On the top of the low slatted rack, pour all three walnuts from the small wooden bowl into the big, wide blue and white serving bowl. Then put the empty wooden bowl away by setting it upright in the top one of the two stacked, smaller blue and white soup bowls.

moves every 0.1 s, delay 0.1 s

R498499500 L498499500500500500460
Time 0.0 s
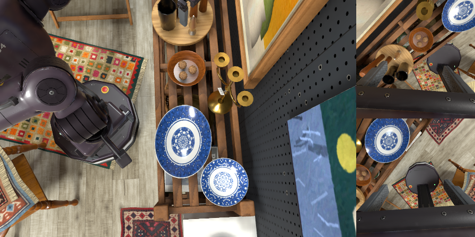C578 R461666276500600500432500426110e389595253 L515663362500600500432500427110e452588405

L499502497500501499460
L501506492499502497460
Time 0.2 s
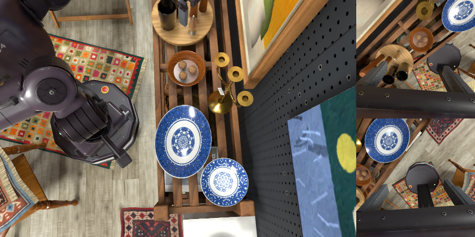C578 R461666276500600500432500426110e389595253 L515664361500600500432500427110e452588405

R498500500 L500515486498503494500
L498526480497505490460
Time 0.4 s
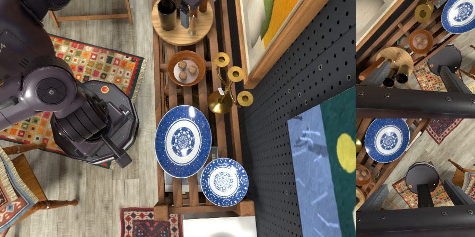C578 R461666276500600500432500426110e389595253 L516667358504600499430502429086e453590407

L493535479497506489460
L488539481497506490460
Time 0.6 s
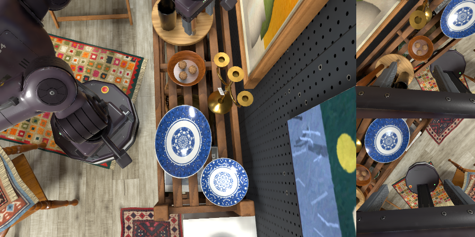C578 R461666276500600500432500426110e389595253 L515675353513599496427507432058e455595412

L484540484496505490500
L482540486496505491500e507519513
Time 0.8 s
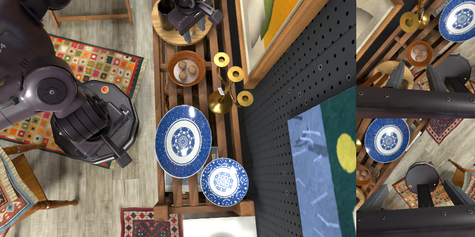C578 R461666276500600500432500426110e389595253 L512684350520598493425510434032e457600416

L481540488497505492500
L480541490498505492500
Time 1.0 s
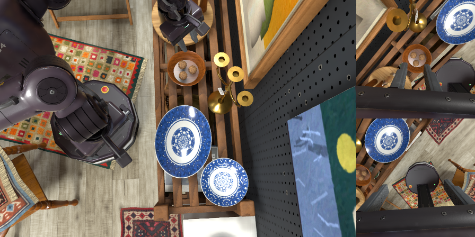C578 R461666276500600500432500426110e389595253 L508693347525596490423513437032e458604418

L480541491498505492500
L480541493498504492500
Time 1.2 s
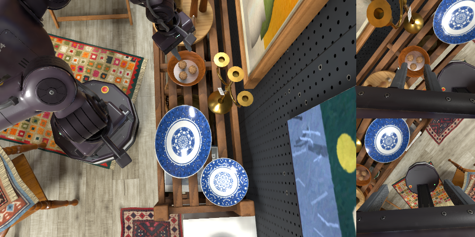C578 R461666276500600500432500426110e389595253 L504703345531594487422517440032e461608419

L481541494497504492500e516517498
L481541496497505492500
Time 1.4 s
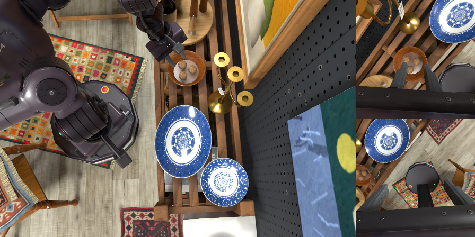C578 R461666276500600500432500426110e389595253 L500713343536592484421521442032e465611418

L482541497497505492500
L484542498497505491500
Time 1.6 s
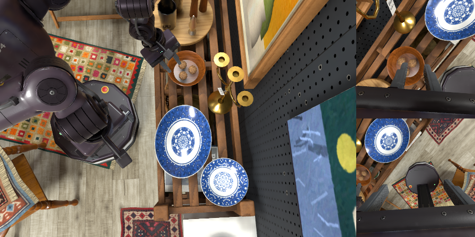C578 R461666276500600500432500426110e389595253 L496722343540589481420524444032e468617418

L487540500497505491500
L490536501498505491500
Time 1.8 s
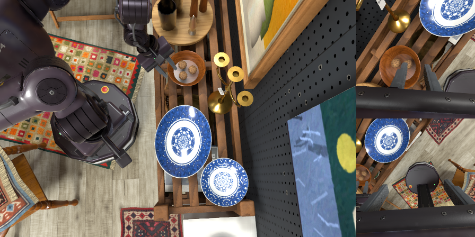C578 R461666276500600500432500426110e389595253 L493731342545586477420528447032e471623419

L495527503498504493500
L498516504499503495500
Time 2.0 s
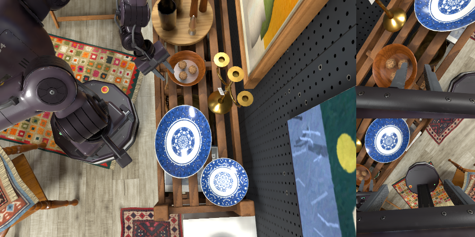C578 R461666276500600500432500426110e389595253 L492738343549583474420531449032e473627419

L500508503
hold
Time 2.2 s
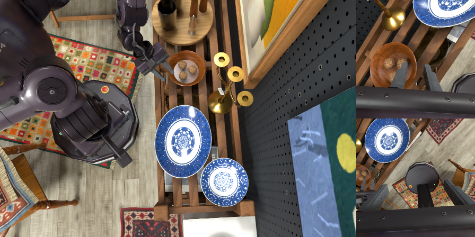C578 R461666276500600500432500426110e389595253 L492740344551582474420533450032e473629419

L499499500499500499500
hold
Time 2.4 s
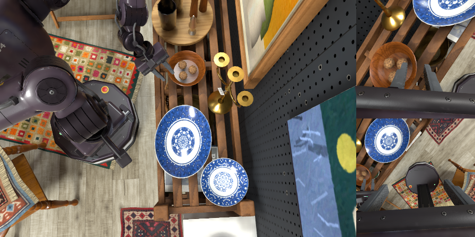C578 R461666276500600500432500426110e389595253 L492740344551582473420533449032e473629419

hold
hold
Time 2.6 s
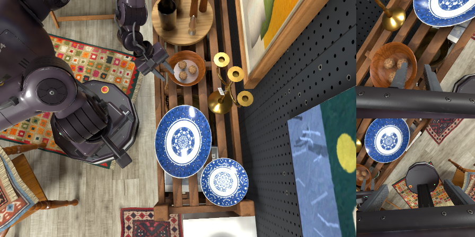C578 R461666276500600500432500426110e389595253 L492740344551582473420533449032e473628418

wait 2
L498499500
L497499500
hold
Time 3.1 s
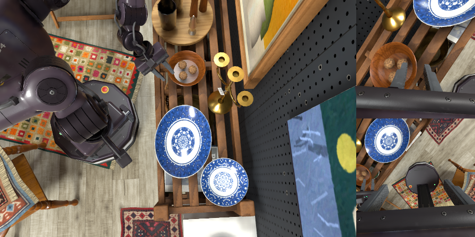C578 R461666276500600500432500426110e389595253 L492740344551582473420533449032e473628418

hold
L499500500
L501506501
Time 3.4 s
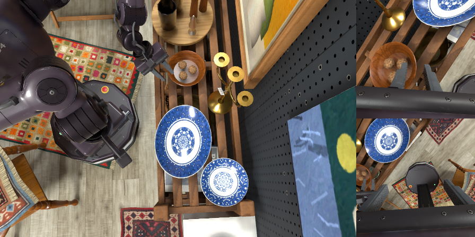C578 R461666276500600500432500426110e389595253 L492740344551582473420533449032e473629419

L503513502
L504518504
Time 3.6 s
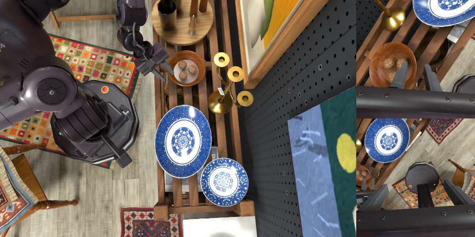C578 R461666276500600500432500426110e389595253 L492742344551582473420533449032e474632419

L504521505
L504519504
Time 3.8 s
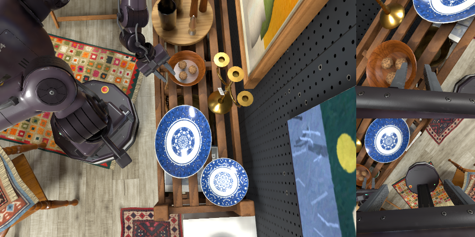C578 R461666276500600500432500426110e389595253 L494747345551582473420533449032e474636420

L503514503
L502509502
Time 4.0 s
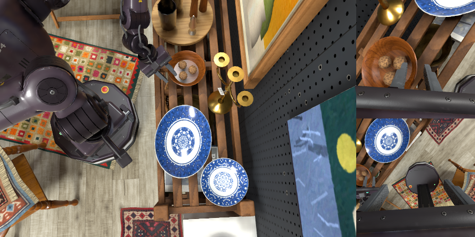C578 R461666276500600500432500426110e389595253 L495751346551582473420533449032e474639420

L500505501
L499502501
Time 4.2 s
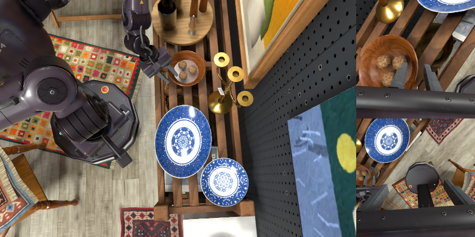C578 R461666276500600500432500426110e389595253 L496753346551582473420533449032e474641421

hold
hold
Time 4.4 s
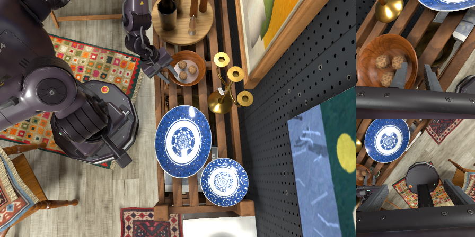C578 R461666276500600500432500426110e389595253 L496753346551582473420533449032e474641421

hold
L498499500500500500468
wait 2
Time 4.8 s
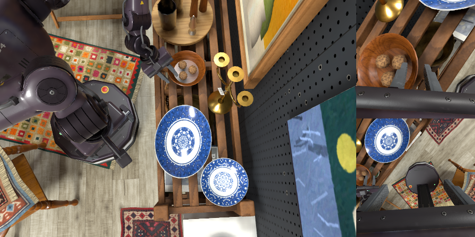C578 R461666276500600500432500426110e389595253 L495753346551582473420533449032e474641421

hold
hold
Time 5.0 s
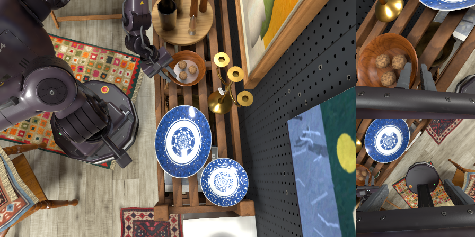C578 R461666276500600500432500426110e389595253 L496753346551582473420533449007e474641421

hold
hold
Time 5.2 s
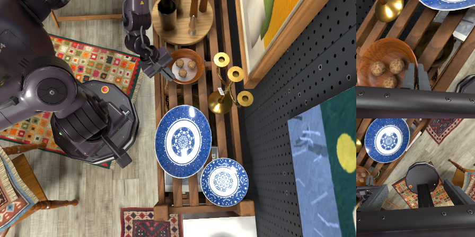C578 R461666276500600500432500426110e389595253 L495753346551582473420533449005e474641421

hold
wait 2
L499495499
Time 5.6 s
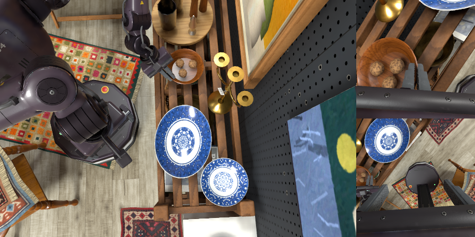C578 R461666276500600500432500426110e389595253 L495753346551582473420533449005e474641421

L499489499
L498480496
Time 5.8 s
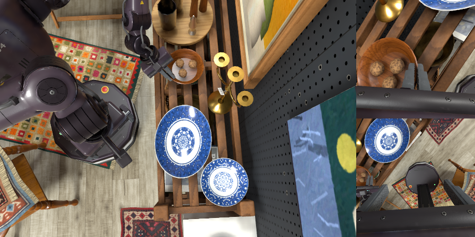C578 R461666276500600500432500426110e389595253 L496752346551582473420533449005e474639420

L498472491
L496469479
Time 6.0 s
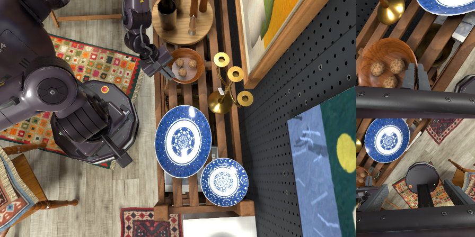C578 R461666276500600500432500426110e389595253 L495747345551582473420533449005e474634419

L494471468
L494479461501500500500
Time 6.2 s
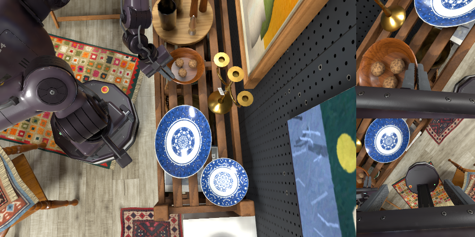C578 R461666276500600500432500426110e389595253 L494741339551582473420533449005e474637420

L495486459
L495491457e506590474
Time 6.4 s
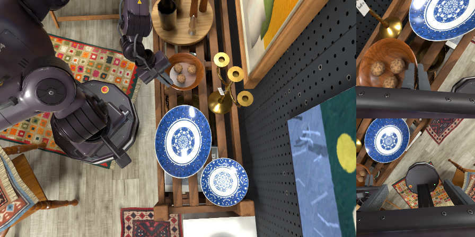C578 R460666276500600500432500426110e389595253 L493737330550582473420533450005e474654420

L493494454e512583452
L493495455e515560443
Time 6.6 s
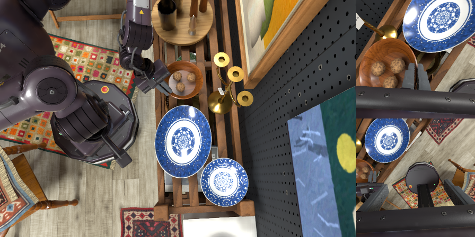C578 R461666276500600500432500426110e389595253 L492735321550582473420533449005e476672410

L493497463500500499500e513534451
L493498469499500500500e516509459
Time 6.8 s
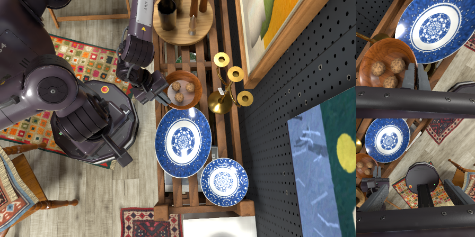C578 R461666276500600500432500426110e389595253 L491734312551582473420533449005e479680399

L493498473e522490462
L494497468498500501500e523484461
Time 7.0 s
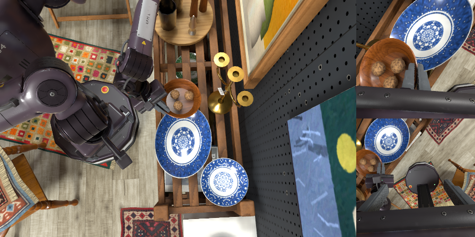C578 R461666276500600500432500426110e389595253 L490734305550582473420532449005e484678391

L493496457495500502500e518487460
L492495449493500504500e514488461
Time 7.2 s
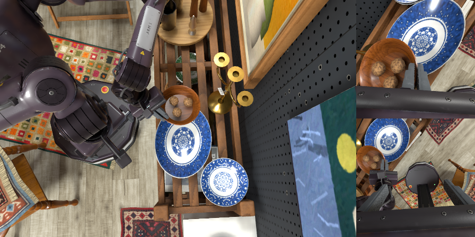C578 R461666276500600500432500426110e389595253 L489734297549582471420530448005e488675382

L491495446491500504500e508493466
L491495447490500504500e502501472
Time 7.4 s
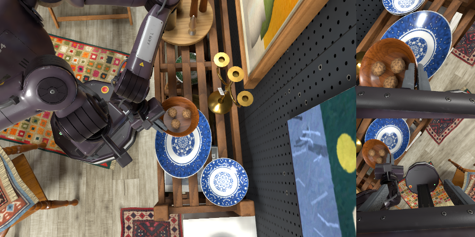C578 R461666276500600500432500426110e389595253 L488733286547582466419524446005e490673374

L491496447490501505500e497510477
L492496450489501505500
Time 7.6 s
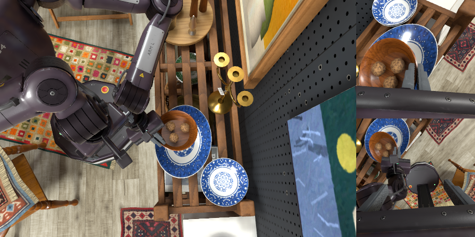C578 R461666276500600500432500426110e389595253 L486733274544581460418517445005e489675368

L492497457489500505500
L494497467491500504500
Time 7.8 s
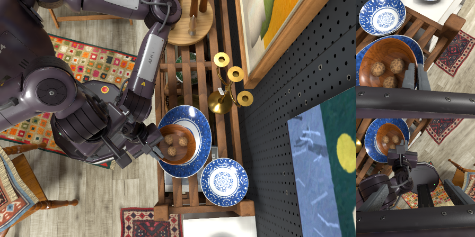C578 R461666276500600500432500426110e389595253 L485733263540579453418509444005e488677365

L496498478494500503500
L498498489496500501500
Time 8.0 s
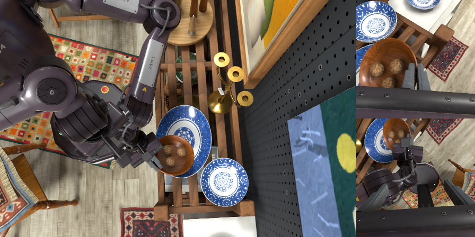C578 R461666276500600500432500426110e389595253 L484732256538577449417503444005e488678363

hold
hold
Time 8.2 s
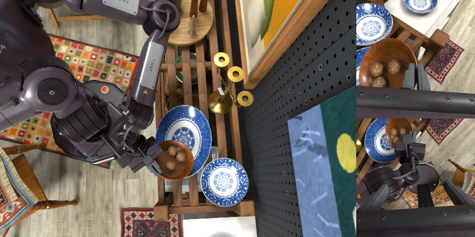C578 R461666276500600500432500426110e389595253 L484732254537576447417501444005e488678364

hold
L498498500500500500500
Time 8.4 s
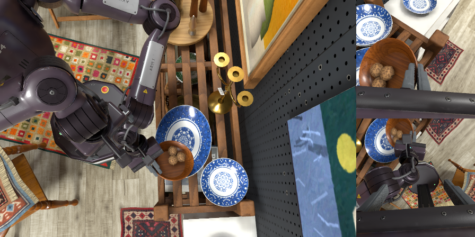C578 R461666276500600500432500426110e389595253 L484732255537576447417501444005e488678364

L499497501498500501500
L500496504495500502500
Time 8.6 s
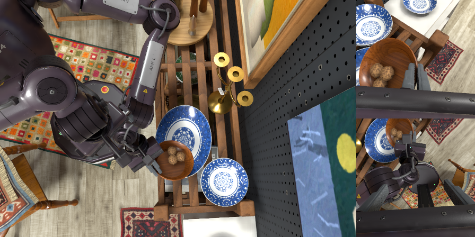C578 R461666276500600500432500426110e389595253 L483732255536576446417500444005e488678365

L502494508491500504500
L504491512487499506500
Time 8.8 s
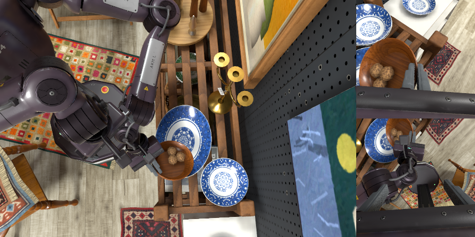C578 R461666276500600500432500426110e389595253 L484731256535574443417495444005e488677371

L506491516484499506500
L507492517483499506500
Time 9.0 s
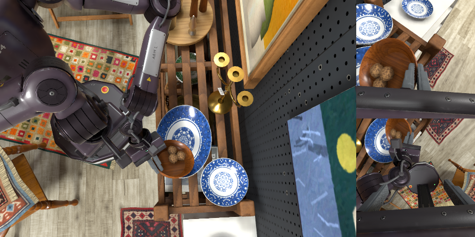C578 R461666276500600500432500426110e389595253 L485729258531569435419484444005e488675381

L508493517483500507500
L508493516484500508500
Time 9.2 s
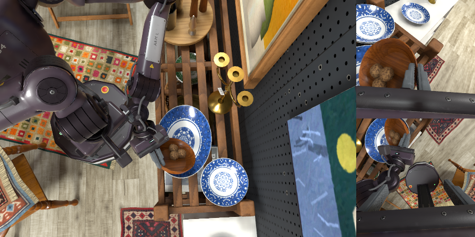C578 R461666276500600500432500426110e389595253 L487728262528562427420473447005e486673391

L507494515484500508500
L505494513484500507500
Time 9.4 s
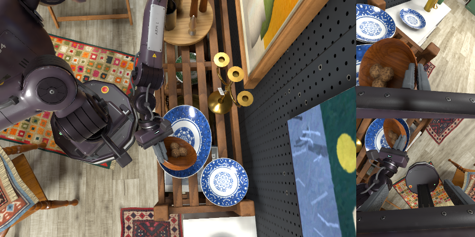C578 R461666276500600500432500426110e389595253 L489727266524554419422461451005e484671398

L505493513484499507500
L506491513484499508500
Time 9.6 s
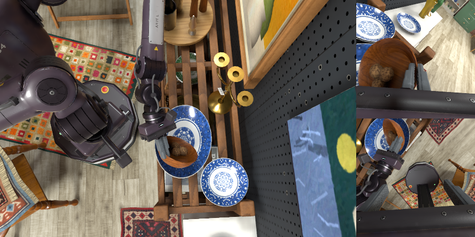C578 R461666276500600500432500426110e389595253 L491726269521545413425451456005e482670403

L506490513485500507500
L505491512487500506500
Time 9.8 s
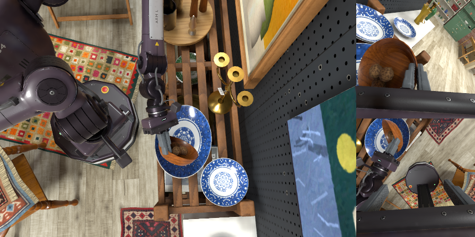C578 R461666276500600500432500426110e389595253 L492724272519536408428441463005e481669406

L504491512488500506500
L504490511487500506500e498497505
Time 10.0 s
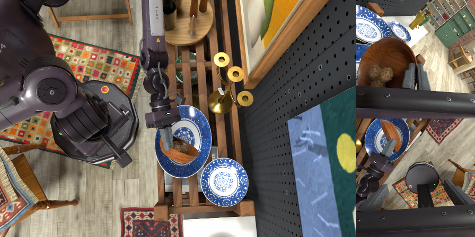C578 R461666276500600500432500426110e389595253 L494722274517527405432434469005e480668408

L504491510487500506500
L504491509487500506500
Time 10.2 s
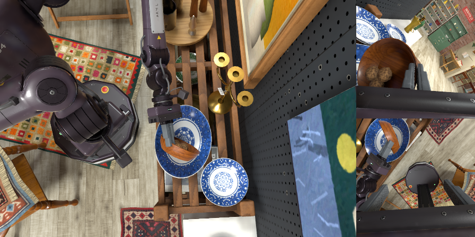C578 R461666276500600500432500426110e389595253 L495720277516519403435428476005e479667409

L503492509489499505500
L503493508490499505500
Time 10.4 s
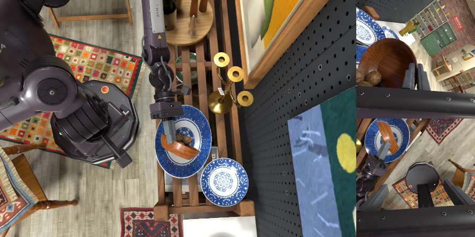C578 R461666276500600500432500426110e389595253 L496719279515510402439423482005e479668410

L502495505493500503500
L500497503496500502500
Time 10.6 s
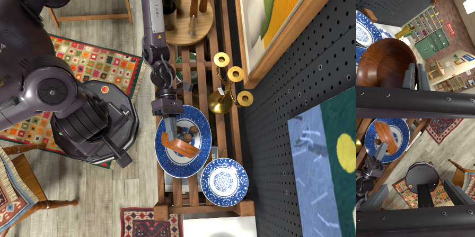C578 R461666276500600500432500426110e389595253 L497717281515504401442420487005e478669410

L499498501498500501500
hold
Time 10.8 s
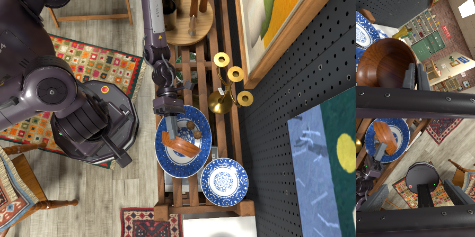C578 R461666276500600500432500426110e389595253 L497717281515502401443419489005e478669410

hold
hold
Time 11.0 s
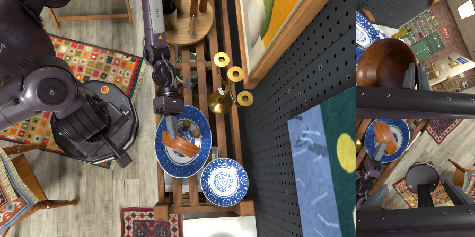C578 R461666276500600500432500426110e389595253 L497717281515502401442419490005e478669410

hold
hold
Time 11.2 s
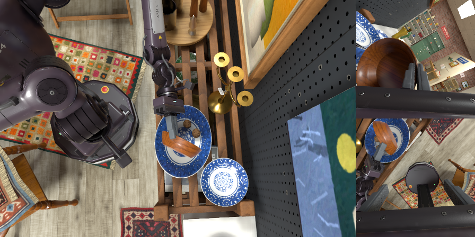C578 R461666276500600500432500426110e389595253 L497717281515502401442419490005e478669410

hold
hold
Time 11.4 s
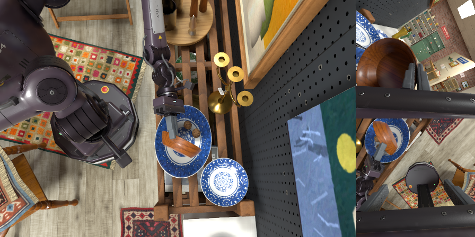C578 R461666276500600500432500426110e389595253 L497717281515502401442419490005e478669410

hold
hold
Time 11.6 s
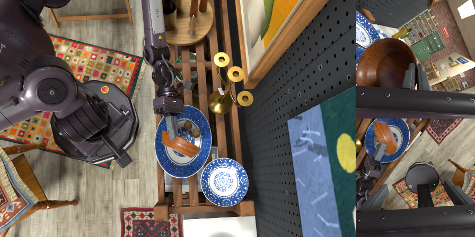C578 R461666276500600500432500426110e389595253 L497717281515502401442419490005e478669410

L499497498502500499500
L499495495505500497500
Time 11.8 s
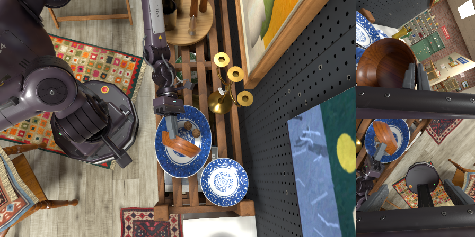C578 R461666276500600500432500426110e389595253 L497717281515503401442419489005e478669410

L501493491509500495500
L502491487512500494500
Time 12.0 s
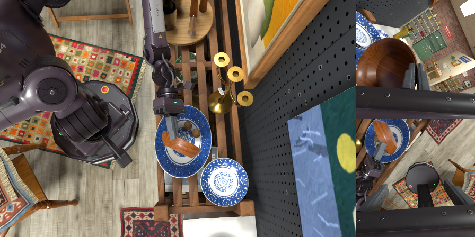C578 R461666276500600500432500426110e389595253 L498716280515507401440421485005e479667410

L504492484514500493500
L506493482515501492500
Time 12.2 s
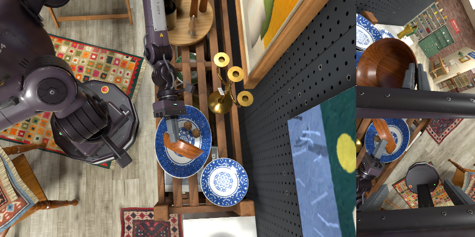C578 R461666276500600500432500426110e389595253 L499714276516517403436426477005e480665409

L507495481516501492500
L509497481516500492500
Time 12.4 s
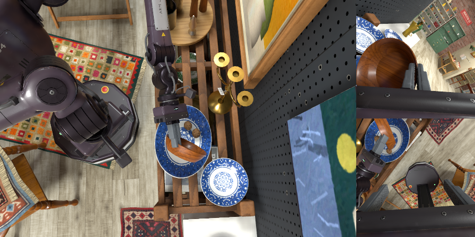C578 R461666276500600500432500426110e389595253 L500713272516527405432434469005e482665407

L511500480516500491500
L512501480516500491500
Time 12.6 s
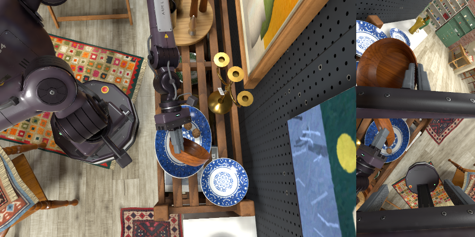C578 R461666276500600500432500426110e389595253 L503713268519538409428442461005e484666402

L512503479516500492500e514503467
L513505479515500492500e514502463
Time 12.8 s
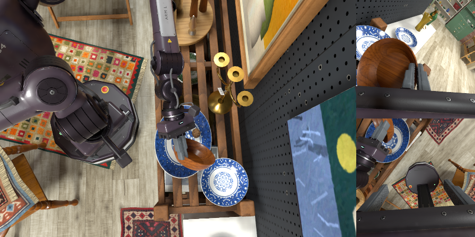C578 R461666276500600500432500426110e389595253 L506714263521547414424453455005e487666395

L514506479515500492500
L514508480516500492500
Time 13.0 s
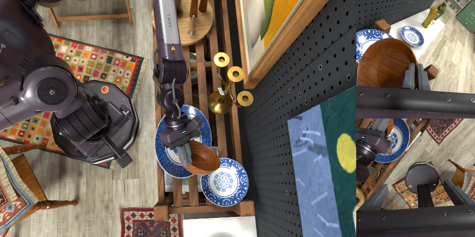C578 R461666276500600500432500426110e389595253 L509716258524556420422463450005e490667387

L515509480516500492500
L515511480516501492500
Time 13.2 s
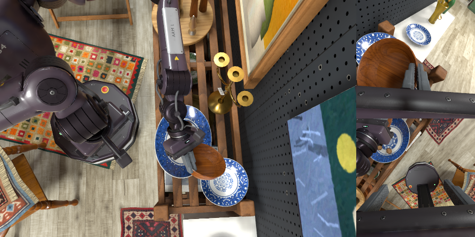C578 R461666276500600500432500426110e389595253 L513718254528563428420474446005e491667378

L515512480516501492500
L515514481516500492500
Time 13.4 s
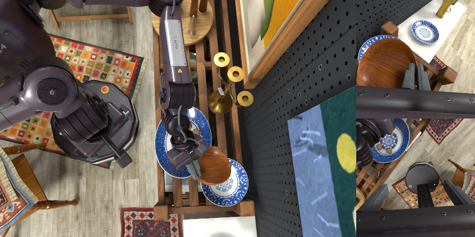C578 R461666276500600500432500426110e389595253 L517721249531570436418486445005e492667367

L515515483516499492500
L514516484516500491500
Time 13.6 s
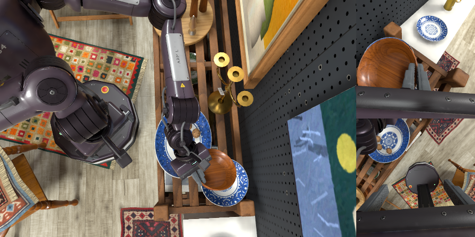C578 R461666276500600500432500426110e389595253 L521725245535575445418497444005e491666357

L514516485515500491500
L513517487515500492500e485493449
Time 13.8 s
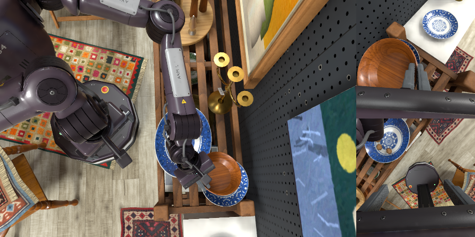C578 R461666276500600500432500426110e389595253 L524729241541579454418510444005e489665346

L511516490514500493500
L509513492512500493500
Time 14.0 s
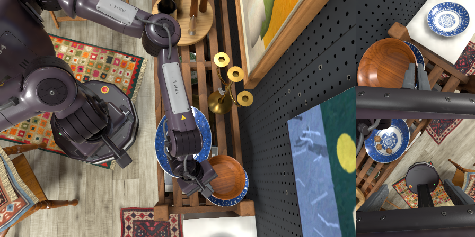C578 R461666276500600500432500426110e389595253 L527733238545581463418521446005e486664336

L505510496509500495500
L502504498505500497500
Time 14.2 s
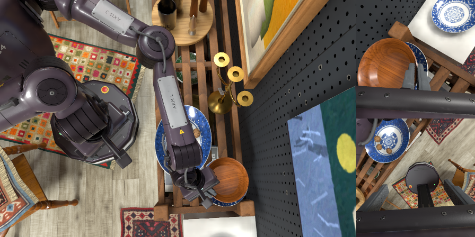C578 R461666276500600500432500426110e389595253 L529736236549582470419529448005e482663330

L500501500502500498500
L499499501
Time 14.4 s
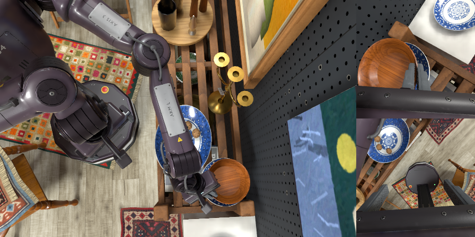C578 R461666276500600500432500426110e389595253 L530737236550582473420532449005e481663329

hold
hold
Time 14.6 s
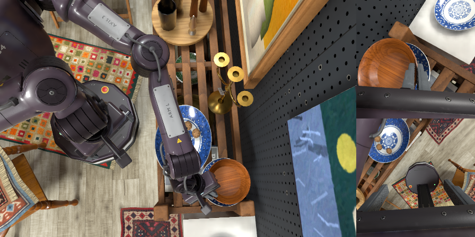C578 R461666276500600500432500426110e389595253 L530737236550582473420532449005e481663329

L498505500
L498511499499500500500
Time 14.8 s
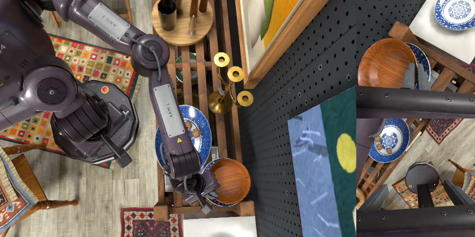C578 R461666276500600500432500426110e389595253 L530737236550582472420532449005e481664328

L498515499
L498516500
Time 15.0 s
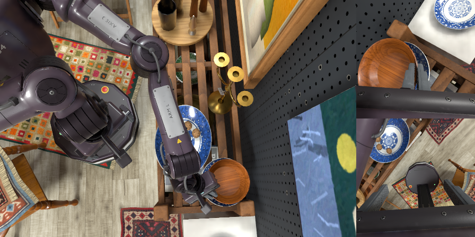C578 R461666276500600500432500426110e389595253 L530741235550582472420531449005e480666328

L498514501
L499510501
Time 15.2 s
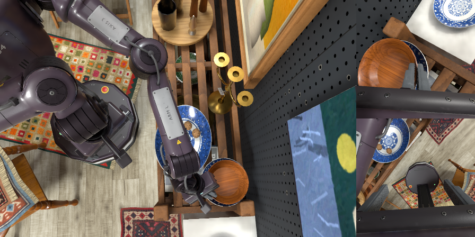C578 R461666276500600500432500426110e389595253 L530745235550582472420531449005e479667327

L498507501
L497504501
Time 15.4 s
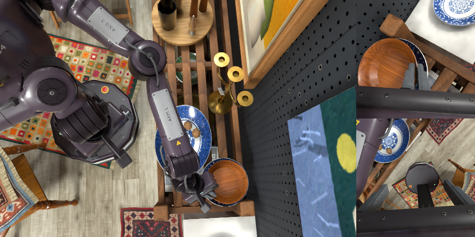C578 R461666276500600500432500426110e389595253 L530747235550582472420531449005e478668327

hold
hold
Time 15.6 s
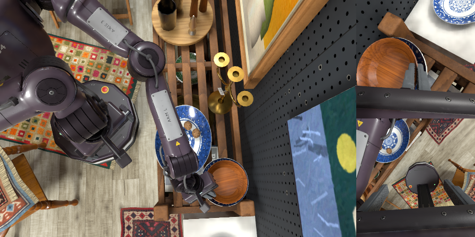C578 R460666276500600500432500426110e389595253 L530748235550582472420531449005e478669327

hold
L499499501500500501513
hold
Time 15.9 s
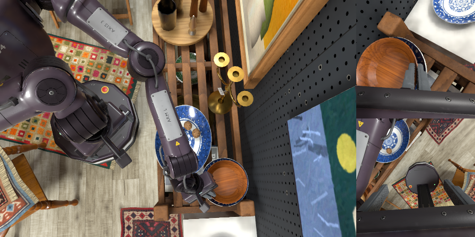C578 R461666276500600500432500426110e389595253 L530748235550582472420531449005e478669327

hold
hold
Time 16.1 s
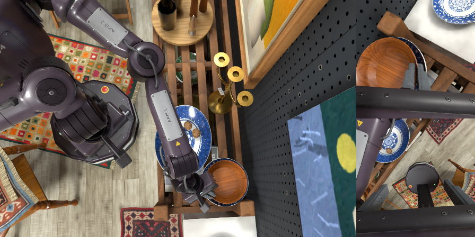C578 R461666276500600500432500426110e389595253 L530748235549582472420531449005e478669327

hold
hold
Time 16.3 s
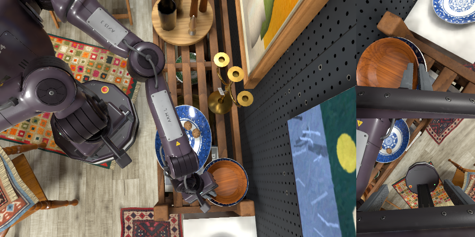C578 R461666276500600500432500426110e389595253 L530748235550582472420531449017e478668327

hold
hold
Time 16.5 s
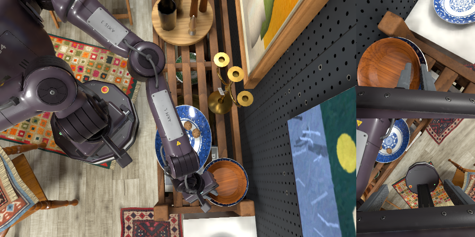C578 R461666276500600500432500426110e389595253 L530748235550582472420531449017e478668327

L495489499500500500540
L492477498500500500540
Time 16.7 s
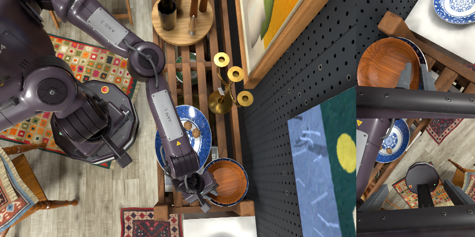C578 R461666276500600500432500426110e389595253 L530746235550582472420531449031e479668327

L486464498499500500539
L484455500e509482505
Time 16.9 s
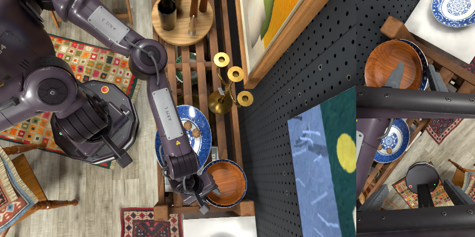C578 R461666276500600500432500426110e389595253 L527739235549582471420530449057e481666329

L483453502e507480502
L484457503
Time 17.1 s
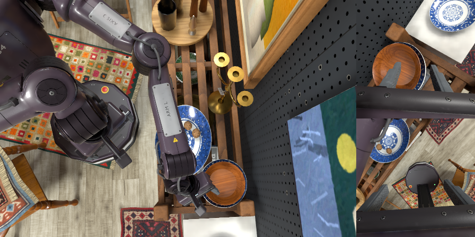C578 R460666276500600500432500426110e389595253 L524729235550582471420530449057e483661330

L487468503
L491480503
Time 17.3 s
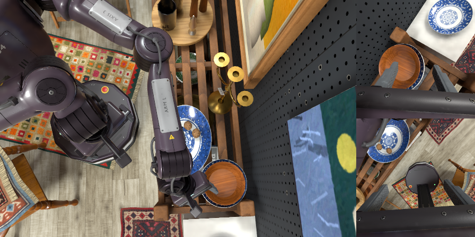C578 R460666276500600500432500426110e389595253 L521722236550582471420530449070e484659331

L495490501
hold
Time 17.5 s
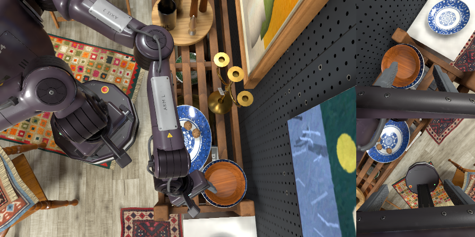C578 R461666276500600500432500426110e389595253 L520719236550582471420530448070e484658331

hold
hold
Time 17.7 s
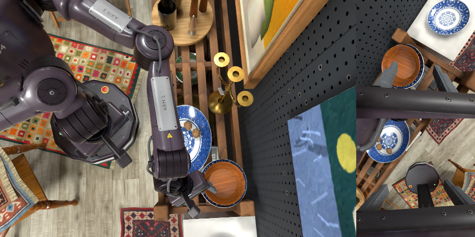C578 R461666276500600500432500426110e389595253 L520719236550582471420530448070e484658331

hold
L498499501
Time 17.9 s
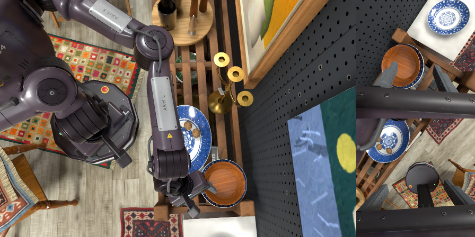C578 R461666276500600500432500426110e389595253 L520719236550582471420530448070e484658331

hold
hold
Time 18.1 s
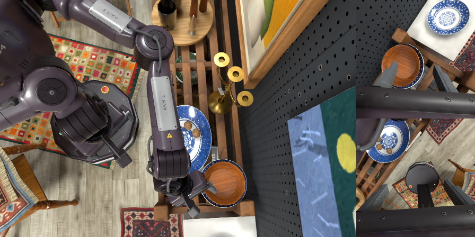C578 R461666276500600500432500426110e389595253 L520719236550582471420530448070e484658331

hold
hold
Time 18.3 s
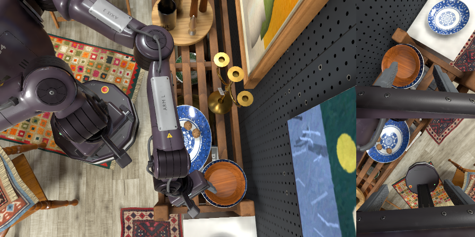C578 R461666276500600500432500426110e389595253 L520719236550582471420530448070e484658331

done
